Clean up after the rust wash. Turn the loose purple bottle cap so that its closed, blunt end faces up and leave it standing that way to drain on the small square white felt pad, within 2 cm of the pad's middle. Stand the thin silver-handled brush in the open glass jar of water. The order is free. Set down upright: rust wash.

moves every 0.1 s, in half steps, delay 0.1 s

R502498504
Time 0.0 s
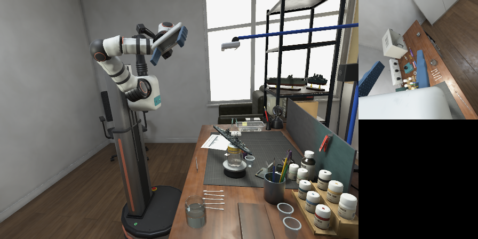C516 R481495402482550415418540541096e423477451

R501502502501500497500
R505512497504504491500
R511530492511508483500
R519552488519512472500
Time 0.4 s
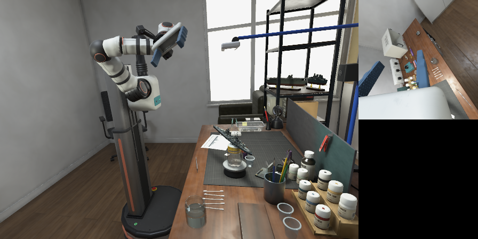C516 R482497402483553417421543544096e424478450

R526574484526520459500
R530594484535530450500
R535612488542538446500
R539626497549548447500
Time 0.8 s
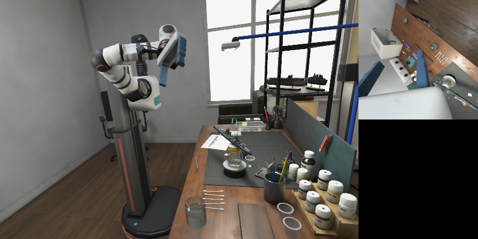C516 R488519397492578438454552572096e427491437

R544638511556560448500
R547646525560568455500
R546648539564574464500
R541644553566580474500e525616478
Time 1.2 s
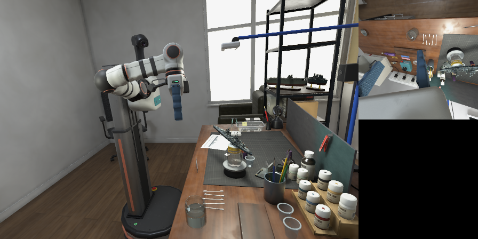C516 R497547400501597476506523597096e431506430

R541636564567580485500e524618490
R537626573565576495500e522604499
R531612576561570504500
R526594575555560509500
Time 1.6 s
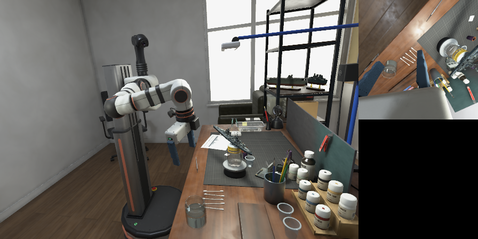C516 R506578415512596524562474574096e436531427

R521576570548550513500
R516558560540540515500
R511540546530528514500
R506522528516516509500
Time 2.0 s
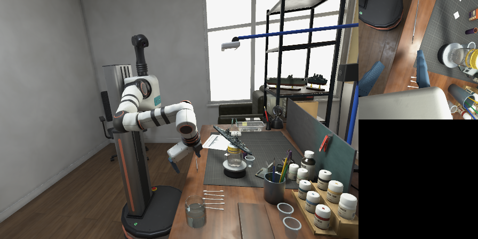C516 R511594430517583553587462531096e440550431

R500508513506506503500
hold
hold
hold
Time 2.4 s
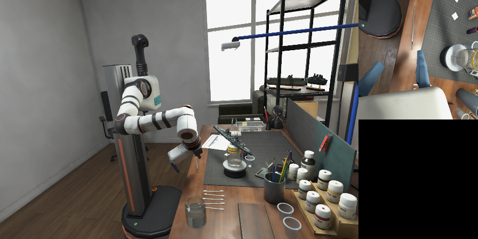C516 R511596431517582555589463528096e440551432

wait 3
R499498503
hold
hold
R500502513500504504500
R503504528501508511500
R506510542503510514500
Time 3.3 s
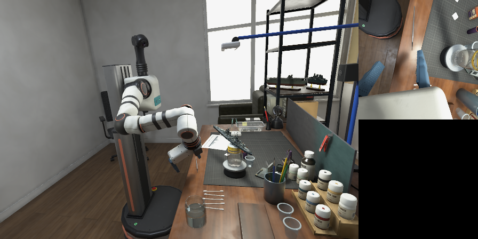C516 R511596432517582555589464527096e440551432

R507518555504514520489
R508528566503518523500
R508534570503518523460
R509534572503520523470
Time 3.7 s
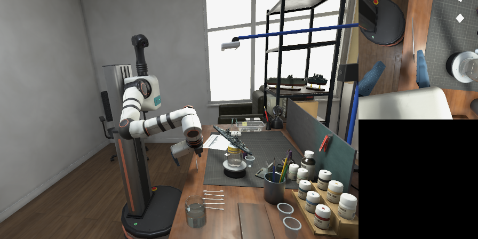C516 R513601446510583555597480514078e443562438

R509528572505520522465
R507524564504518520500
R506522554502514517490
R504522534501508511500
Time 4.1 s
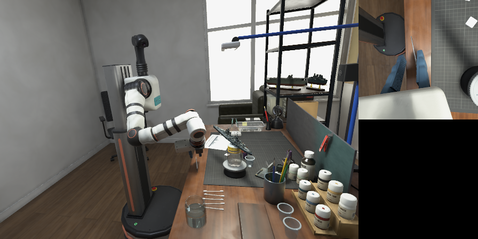C516 R515607459505582557600494500032e447572446

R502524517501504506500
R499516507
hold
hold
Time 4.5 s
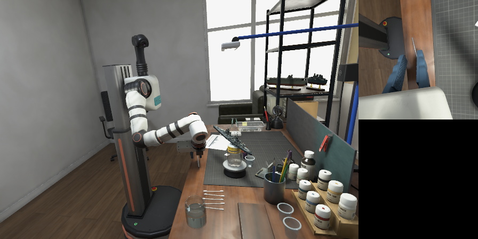C516 R515611464502582557600500495030e449577452

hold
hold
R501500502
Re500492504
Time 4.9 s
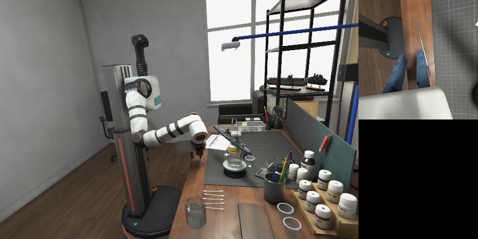C516 R515611464502582557600500495030e449577452

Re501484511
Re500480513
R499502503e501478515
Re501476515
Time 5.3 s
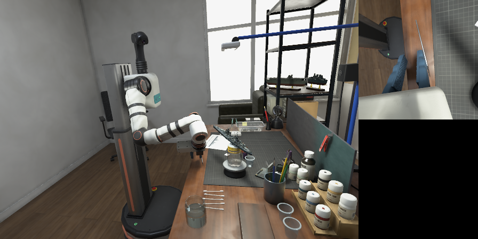C516 R515611464502582557600500496030e449574454

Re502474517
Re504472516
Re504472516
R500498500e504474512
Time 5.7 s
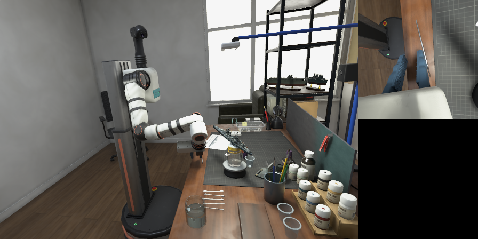C516 R515612464502582558600500496030e450568458

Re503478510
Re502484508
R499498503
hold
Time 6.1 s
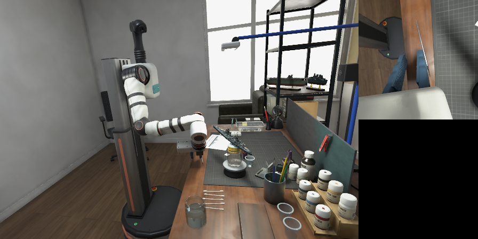C516 R515611464502582558600500496030e452563461

hold
hold
R501502515497500499500
R503504532493500499496
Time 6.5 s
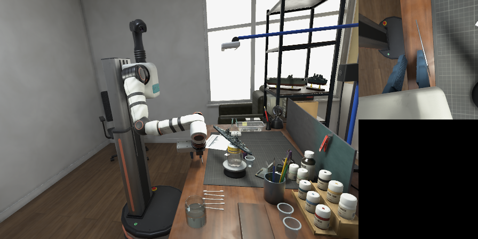C516 R515612465503582557600500495030e451564462

R509504543489500501500
R516504543487500500493
R522506541487500500500
R521506536485500501500
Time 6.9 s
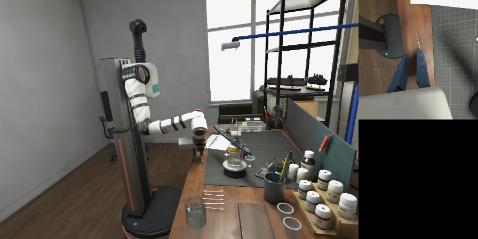C516 R518613473502587550600500496023e453567470

R514510527487500500500
R507512517491500500500
R498512510496500500500
R496510505497500499500
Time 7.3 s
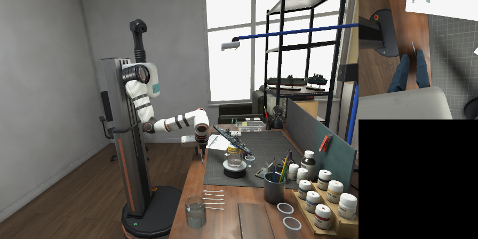C516 R520615478502590543600500496023e457570481

R496506502
hold
hold
R498504501500500500478
hold
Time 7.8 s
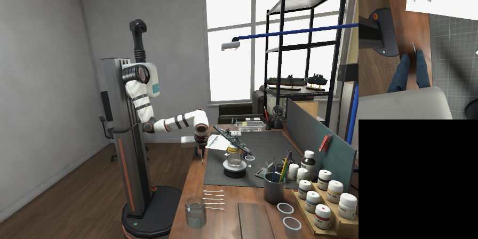C516 R520616478502591542600500496022e457570482

hold
hold
R501504502
hold
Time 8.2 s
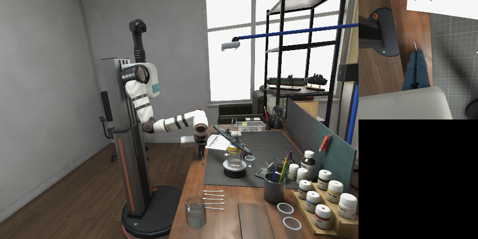C516 R520616478502591542600500496002e456570482

hold
hold
R500484500
R502466495
R501462477494490494500
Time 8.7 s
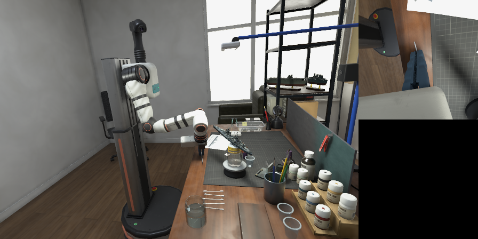C516 R520613477502591542600500495002e456570480

R499468455487480489500
R497476443482476487500
R494482438480474488500
R490484438479472491500
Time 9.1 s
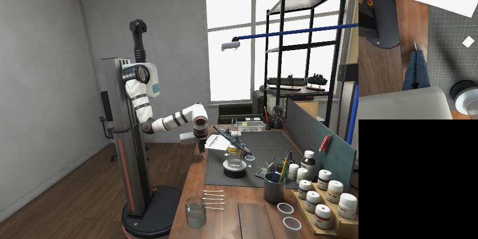C516 R520607468504594535599493508002e456569475

R489484440477470492500
R487486441477470492500
R485490442477472494500
R484490445477472499500
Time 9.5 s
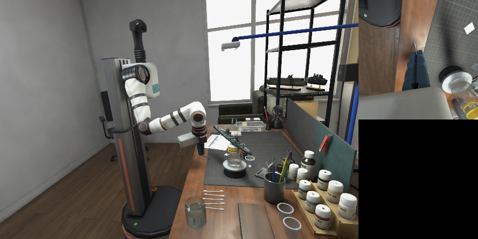C516 R517604454504598520594489533002e453566468

R483490446478470501500
R483490446478470501500
R481492447478470501500
R480492449478472505500
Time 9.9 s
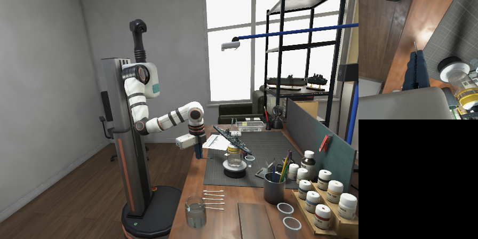C516 R513602441502600504583496555002e451565463

R480492449479472507500
R481492451479470507500
R479492452477472508500
R479490452478472509500
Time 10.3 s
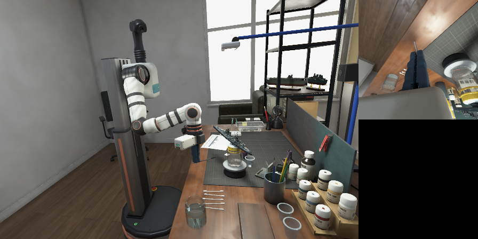C516 R508600428498599487566511574002e448563459

R478490455479472511500
R479490457480472513500
R481490456478472514500
R481490456478474514500
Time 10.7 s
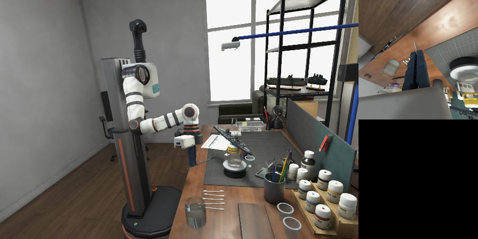C516 R504598419495596473549526583002e446562457

R480490458481474515500
R480488458482474517500
R483486459480474517500
R486486460480474517500
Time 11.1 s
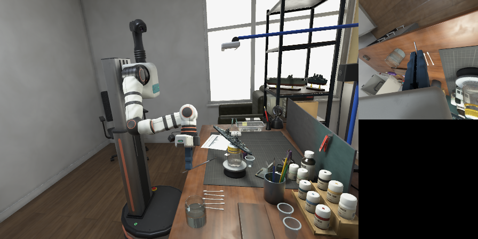C516 R500596409491590457526544586002e443561456

R487486462481474519500
R487486462481474519500
R489486463481476519500
R492484464481476519500
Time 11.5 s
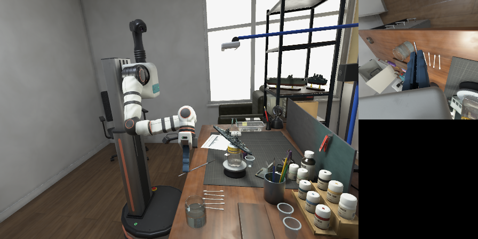C516 R497593400488581443501558582002e441561455

R495482464482476521500
R495482464482476521500
R497482465481476519500
R497482465479476520500
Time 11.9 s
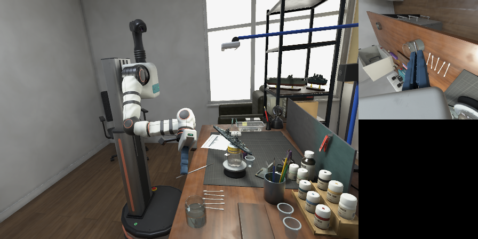C516 R495589391488570430476566571002e440560454

R500480466480476522500
R503480467482476521500
R504480469482478521500
R504478469480478522500
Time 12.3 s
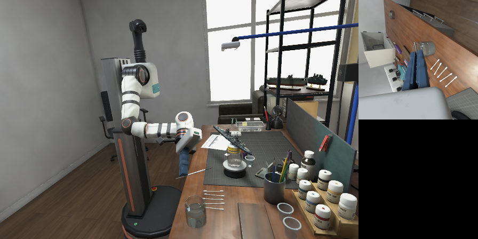C516 R495585383491558419453570554002e438559453

R506476468479478520500
R509476470479478520500
R510478472480478522500
R510476472478478523500
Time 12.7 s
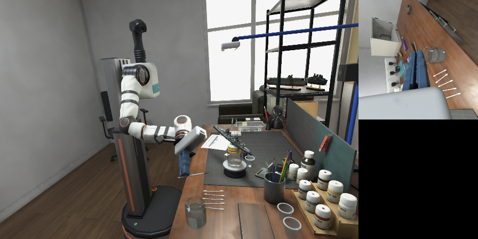C516 R497580374498541409431566531002e437558451

R511476474477478521500
R512476476479478520500
R512476476479478520500
R513478477480478522500
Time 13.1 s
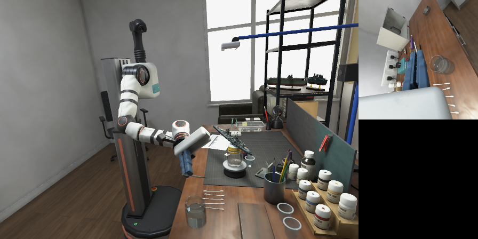C516 R499575369507528404419557511002e435556450

R514480479480480522500
R515480481480478522500
R516480483480478522500
R514484484483478523500
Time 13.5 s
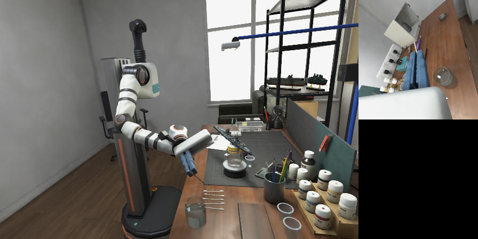C516 R502571364519515403410542489002e433553447

R514486484483478523500
R515488485484478525500
R513490486484478525500
R510494488485480524500
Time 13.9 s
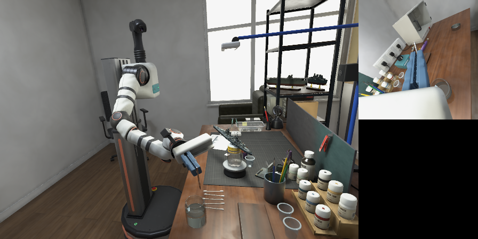C516 R506568359533507406407522469002e432550444

R506498490489482522500
R504498491493486517500
R502498495495490512500
R502500499497496506500
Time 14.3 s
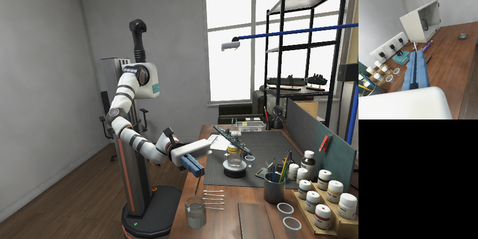C516 R507567357544505411410503456002e430545440

hold
hold
hold
hold
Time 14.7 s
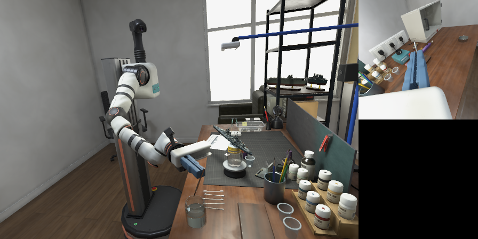C516 R507568356546505411411500454002e430545440

hold
R501496502
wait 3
R499514503
R499530503
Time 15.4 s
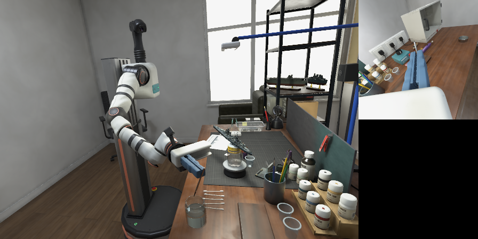C516 R508568356546505411411500454002e431546441

R498544505
R498552508501498502500
R495552512
R493548513
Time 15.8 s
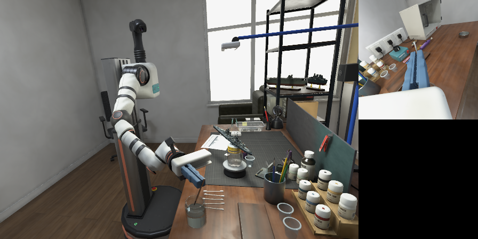C516 R507578357546505411411500454002e434550444

R495540512
R498530508
R498522508
R498514505500500500514
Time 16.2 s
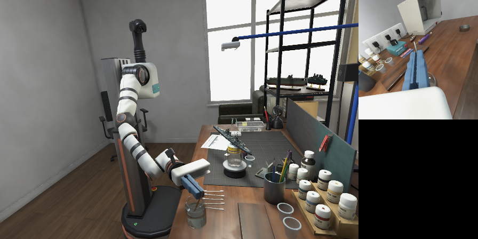C516 R506586359546505412411500454002e437553446

R497506504
hold
R499498503
hold
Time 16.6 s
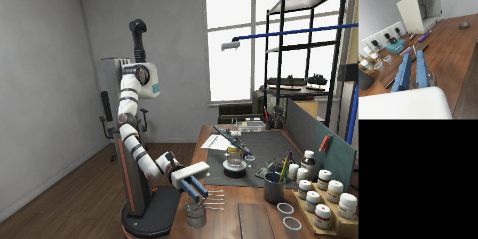C516 R506589359546505412411500454020e437553446

hold
R488490515
R478480532
R479474545
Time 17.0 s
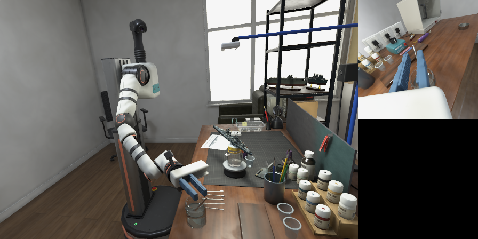C516 R504587361546506412411500453020e435553446

R488470554499502498500
R517462559503508496500
R548454556506514494503
R567454555509514495500
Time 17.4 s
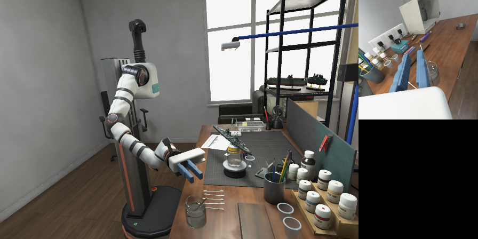C516 R505580373543507410410503457020e425552448

R575454556512512498506
R578454554514510497500
R581456550513508495503
R583456549513504495500
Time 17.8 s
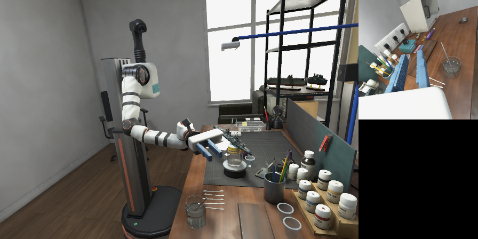C516 R522570384535515407406509466029e438562457

R583456549513502495504
R581458550514502497500
R579462555515502499503
R577468564518500500500
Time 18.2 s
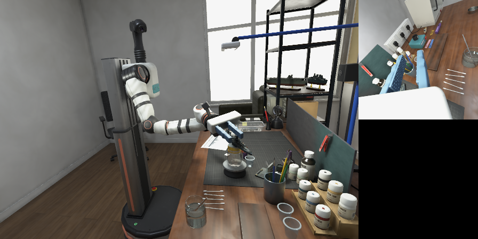C516 R540561395532524409406515470036e460565467

R575474569520498503504
R568488577524496507500
R561502585527496513504
R549522587529494516500
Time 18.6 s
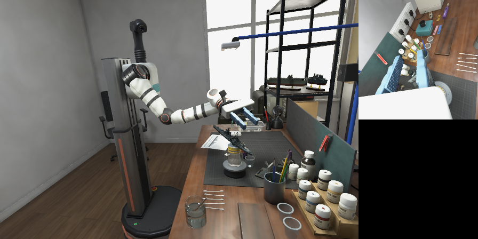C516 R557557411532541414405515472044e479559479

R538538589530492518500
R529554589529492521500
R523564585529492521500
R514572583527492517500
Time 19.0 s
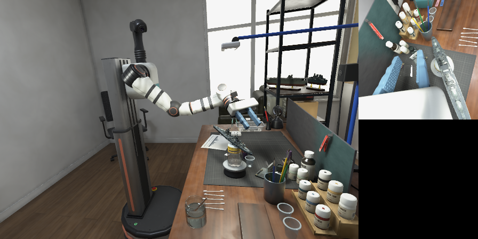C516 R565568430528563427405507469044e489552489

R507580578525492516500
R502584572522492516500
R499586566520494512500
R493584560518496509500
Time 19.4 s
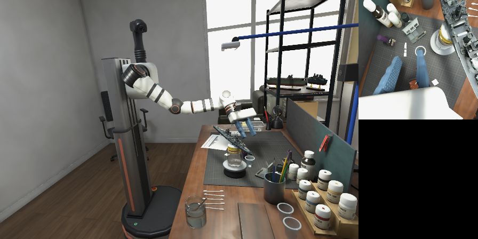C516 R567586447522578441406500465044e491550495

R491574552516498505500
R492556540513498502500
R493538526508498502500
R496520514
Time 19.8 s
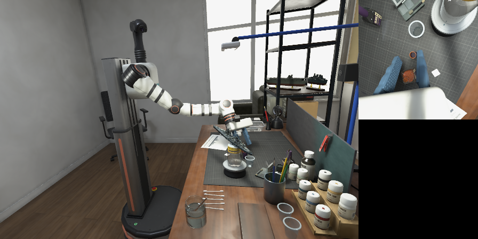C516 R566601456520584450407500463044e490551498

hold
hold
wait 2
R498498501
R500506500500500500496
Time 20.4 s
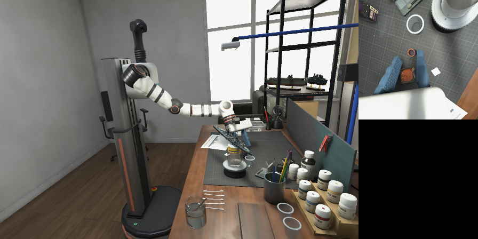C516 R566603457519585451407500463044e490551498

R504524500
R508534498499500498492
R508534498499500498500
R506530499
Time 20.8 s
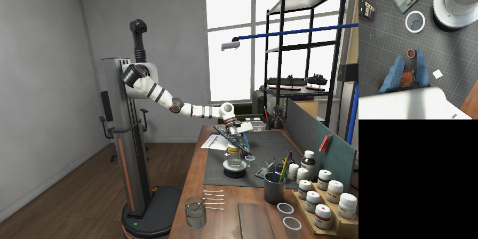C516 R567608457520585451407500463036e493548496

R506520499
R505512502e516474492
hold
hold
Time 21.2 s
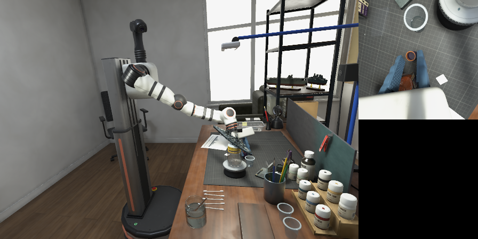C516 R568613456519585451407500463036e496544495

hold
R498498501500500500464
hold
hold
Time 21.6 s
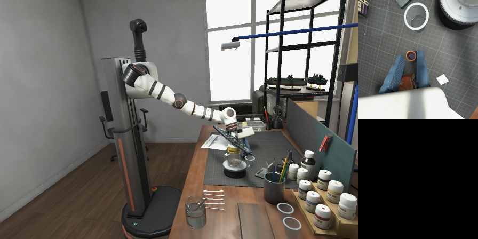C516 R568613456520585451407500463033e496544495

hold
hold
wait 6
R496500502
hold
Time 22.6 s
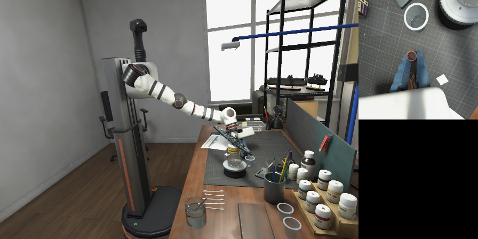C516 R568613456520585451407500463019e496544495

hold
hold
R499480503
R501458502
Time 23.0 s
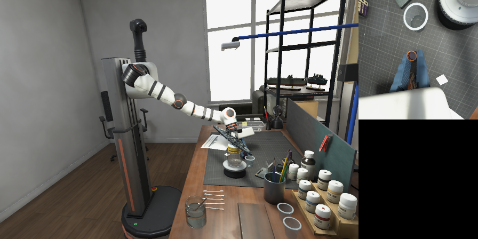C516 R568612456520585451407500463019e495544495

R499438498507506501500
R500424496516512501500
R502412487524514499500
R501408477528516494500
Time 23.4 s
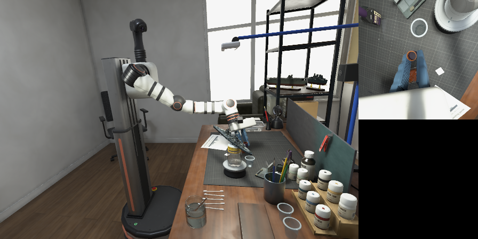C516 R569598455518589457405504468019e494546495

R496410463528516492500
R494412455526514489500
R491416448524514485500
R484420440521516484500
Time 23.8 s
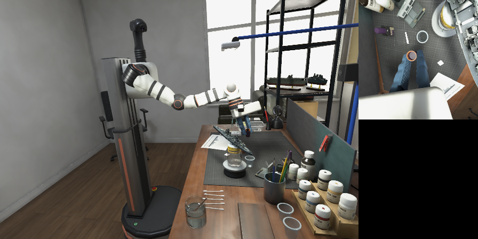C516 R568579447522594474403517481019e496544487

R477426435518516483500
R471434432516516483500
R461446430517514484500
R451460429518514486500
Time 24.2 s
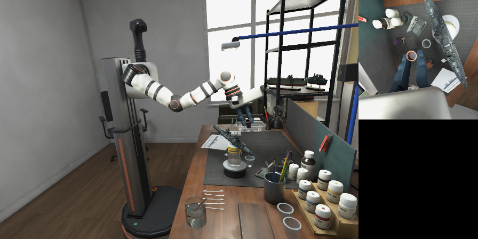C516 R561562430533593485406533497019e491542469

R440486434520512491500
R430514444523508497500
R427540464527506504500
R425560483532504508500
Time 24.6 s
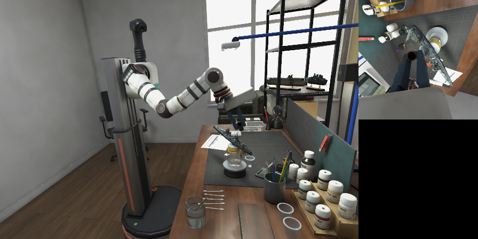C516 R549563418536593496407537508019e481544455

R427568498533502512500
R429570506533500514500
R431568516533500514500
R433566522534500514500
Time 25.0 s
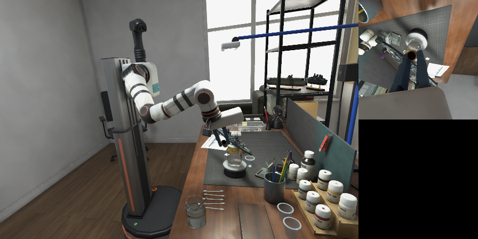C516 R533579418527594519404524517019e465545445

R435560527534500514500
R438556533533498512500
R440552536534498509500
R441548538536498508500
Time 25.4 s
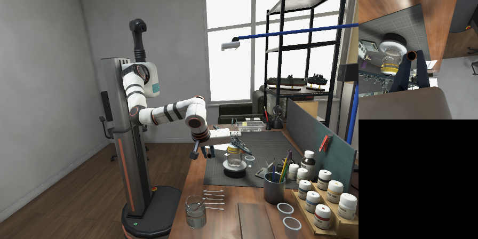C516 R517593425518587547403509521019e452545441

R444548539535500506500
R450548538531500504500
R462550531526500502500
R478552523518500500500
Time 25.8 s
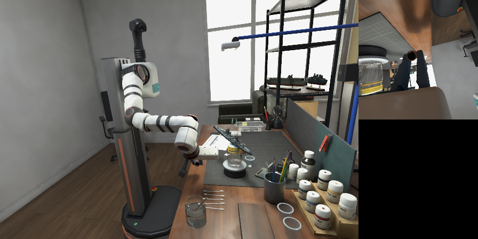C516 R507604432515573566402501522019e449547442

R495544512
R505534502
R507524501
R504516503498498501510
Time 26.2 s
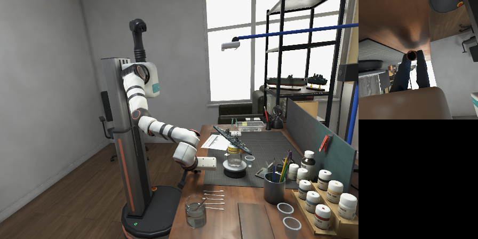C516 R507612434516570569402500522019e455549445

R501508502498498501504
hold
hold
hold
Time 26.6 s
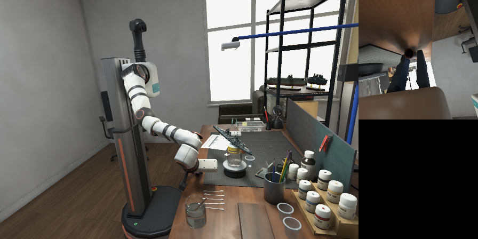C516 R507614434515571569402500521023e459549446

hold
R499498503500502500513
hold
R499498503500500500500
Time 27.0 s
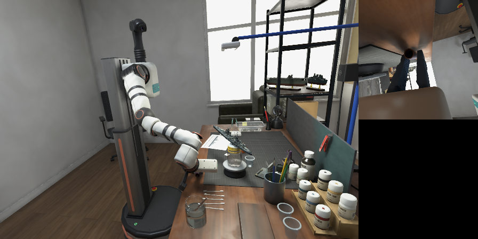C516 R507614433515571569402500522023e459549446

hold
hold
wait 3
R494496501497500499500
R492492502492500502500
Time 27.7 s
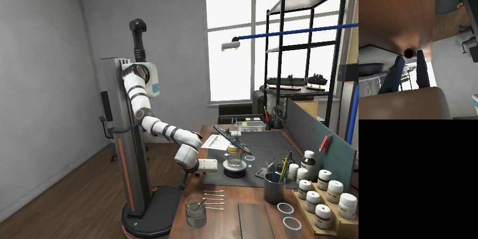C516 R507614433515571569402500522036e457550446

R492490502482500505500
R495492503473500505500
R496494502467500506500
R498494501465500507503
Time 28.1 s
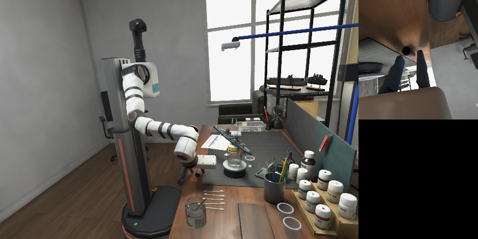C516 R506612433513580559402500521036e448551445

R498494501465500507500
R497494504468500508504
R499496503468500508500
R498496501465500507500
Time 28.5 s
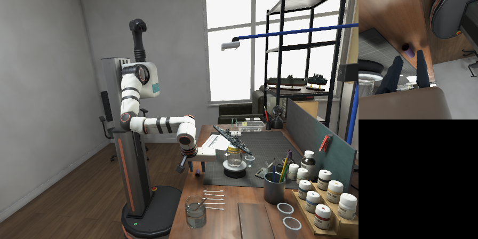C516 R505611433508593536402500522040e441553446

R498496501464498508500
R498496501464498508500
R498496501465500507503
R498496501465500507500
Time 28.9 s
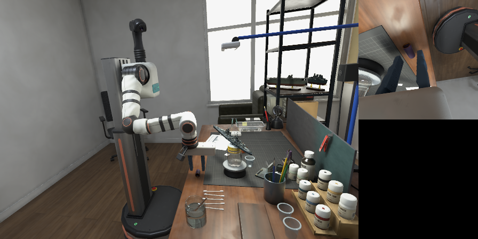C516 R505610433502600506402501521043e441561456

R498498501464500510500
R498498501464500510500
R498498501464498510500
R496498502464498510500
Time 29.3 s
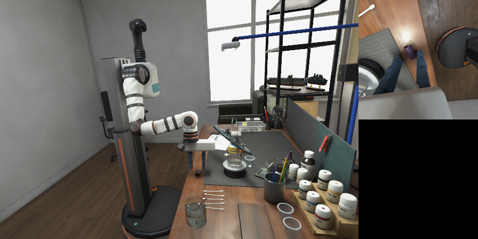C516 R505609433497598482402501522043e445567468

R496498502464500510500
R498498501464500510500
R498498501464498510500
R498498501464498510500
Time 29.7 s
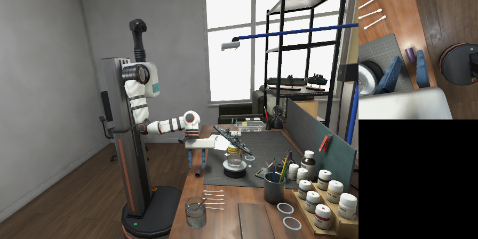C516 R504608433491590457403501522043e449571482

R498500501466498509500
R498500501470498507500
R498500501478500505500
R498502501486500503500
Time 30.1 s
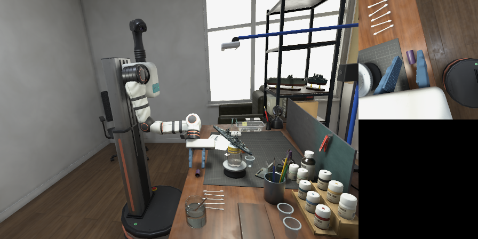C516 R504608432486575436402500522043e450571492

R501502502492498502500
hold
R499498503500500500500
hold
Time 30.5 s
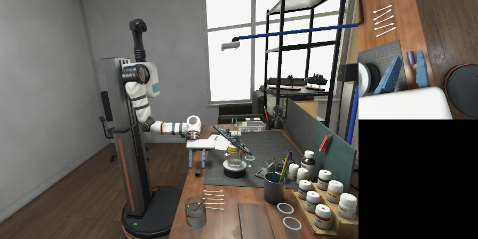C516 R504608432485570431402500521043e450571494

R500502500500500500496
R508508498
R514514497500502500490
R513518495
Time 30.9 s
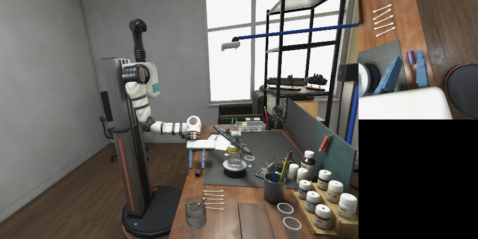C516 R504609432485571431402500521041e451571494

R512520496
R508516498
R504512500
R503506501
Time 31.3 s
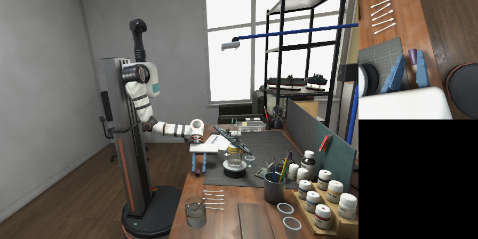C516 R507613431484571431402500522033e454571492

hold
hold
R501498502500502500467
hold
hold
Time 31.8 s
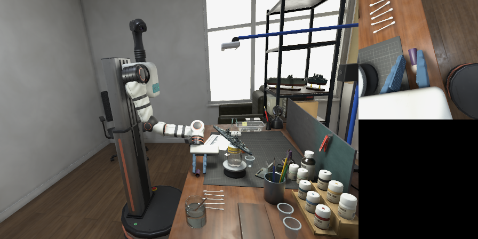C516 R507614431484571431403500523031e454571492

R498500501
hold
hold
hold
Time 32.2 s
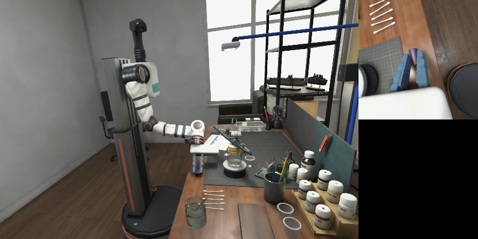C516 R507614431484571431403500523019e454571492

hold
hold
R501502502
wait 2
R498482501
R496466505501500497500
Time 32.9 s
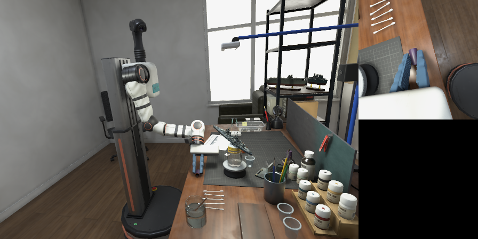C516 R507614431484571431403500523019e455570492

R491468509505504488500
R486480512510510481500
R487488514515512476500
R492492520515512474500
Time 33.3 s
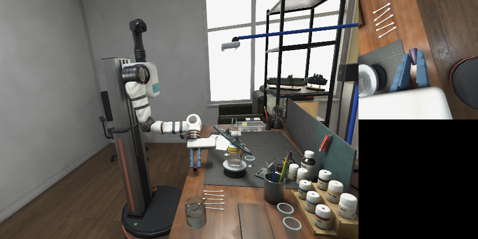C516 R505608433491578438405511529019e449571492

R499494523516512471500
R503494528518512470500
R510492531519512472500
R515492533517512473500
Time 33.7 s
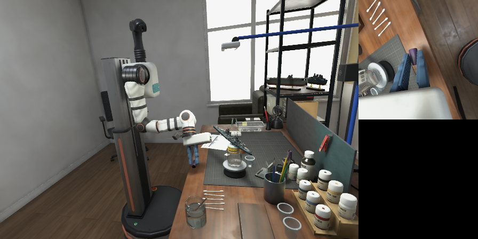C516 R505606438503585447411526538019e444572493

R518494534519510472500
R520494534522510473500
R525492534522512473500
R526492536520512474500
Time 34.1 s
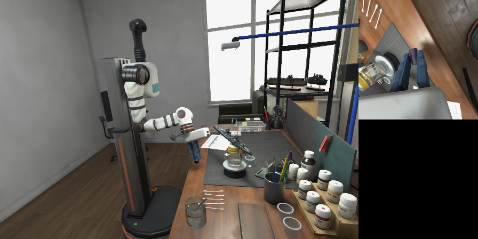C516 R509605445517590460422538550019e441572495

R526492536520512474500
R528492535523512474500
R527494533523514474500
R527496533524514476500
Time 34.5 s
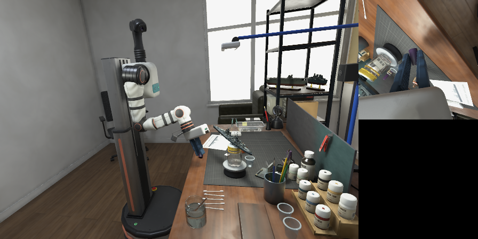C516 R516603454534590473438543566019e440572497

R527500533525514478500
R528500531525514478500
R527502529525516478500
R527504529525516480500
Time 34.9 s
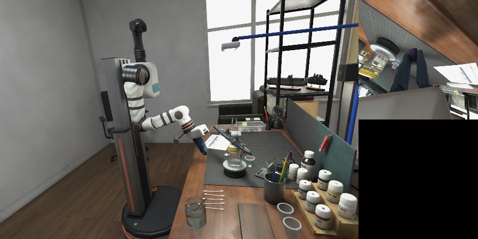C516 R522603459546588484452539579019e439571498

R529506530526514481500
R530508527526514481500
R532510526526514481500
R534510525527514483500
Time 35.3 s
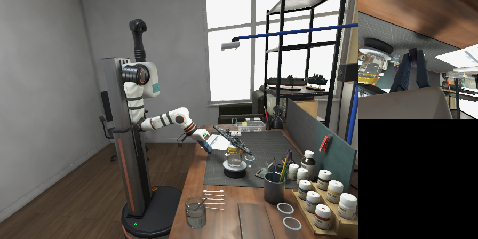C516 R529605466558581497469526591019e437571497

R536510522529514482500
R540512520529514482500
R540510515525514482500
R540508511521512484500
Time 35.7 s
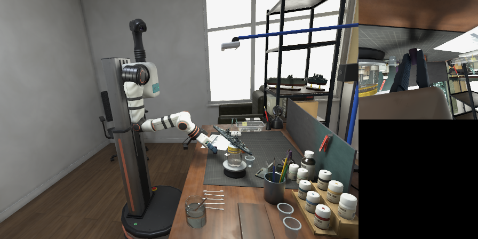C516 R538608470569572507482508598019e439572495

R532506508517508489500
R521504505511506492500
R510500502
hold
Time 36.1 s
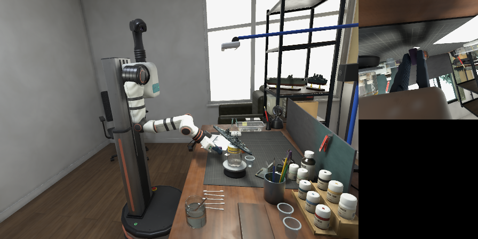C516 R543609471574567510487500599019e441572494

R501498502
R501500502
R503500501500500500500
R513500502
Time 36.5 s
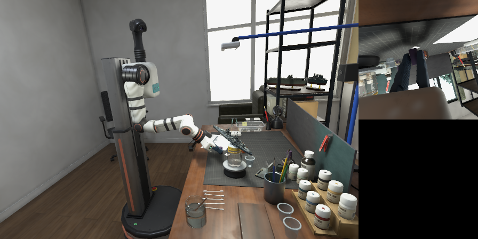C516 R543609471574567510487500599019e441572494

R523500506
R531502506
R532502506
R525506505
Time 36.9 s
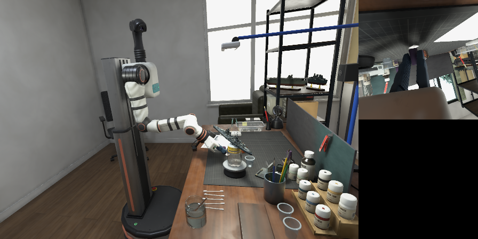C516 R549609472574567510486500599019e447571494

R515510503
R506510503
R501510502500500500510
R499506503500500500507
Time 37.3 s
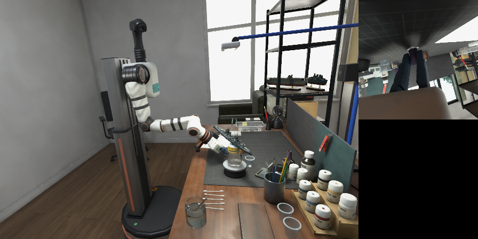C516 R552612472574567510487500599019e449571495

hold
hold
R500500500500500500507
hold
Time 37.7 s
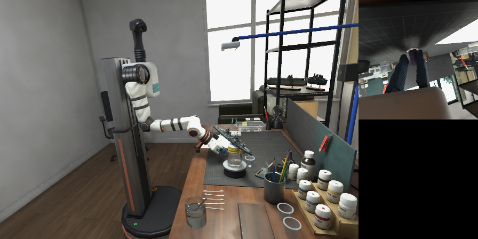C516 R552612472574567510486500599026e449571494

hold
R499498503
hold
hold
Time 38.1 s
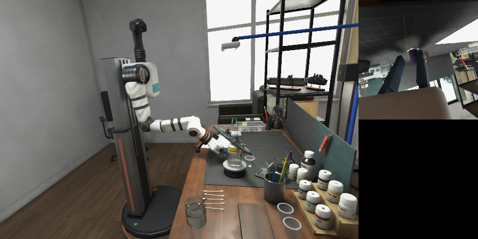C516 R552612472574567510486500599036e449571494

hold
R486496503
R471492504
R458488502
R450486499499500498513
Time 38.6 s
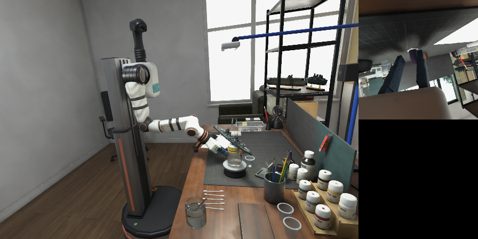C516 R548611473574567510487500599036e446572495

R451478501
R454472506500500500514
R465474507
R479480507
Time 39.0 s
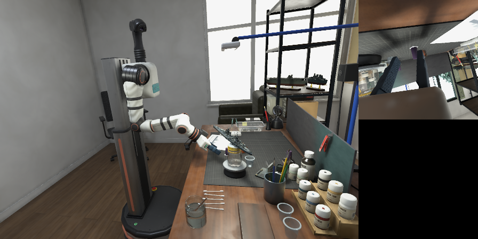C516 R536606473574567509487500599050e433571496

R489490506
hold
hold
hold
hold
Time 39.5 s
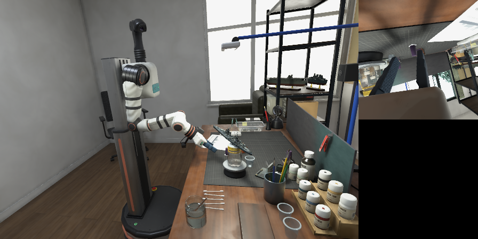C516 R534604474574567510487500599050e432571497

hold
R503500501
hold
hold
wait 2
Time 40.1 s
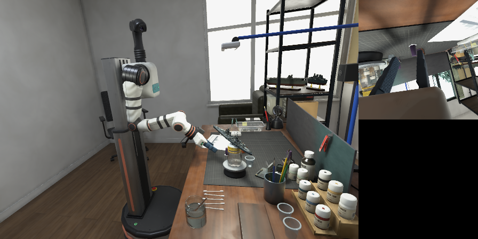C516 R534604474574567510487500599050e432571497

hold
hold
hold
hold
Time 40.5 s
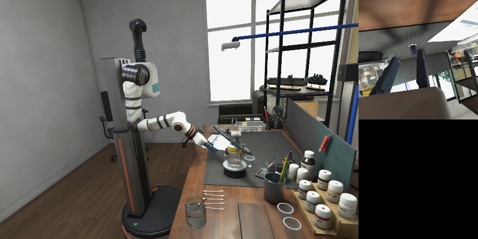C516 R534604474574567510487500599050e432571497

hold
hold
hold
hold
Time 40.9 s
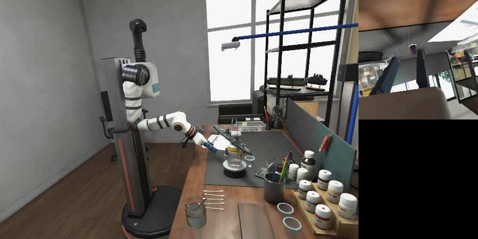C516 R534604474574567510487500599050e432571497

done
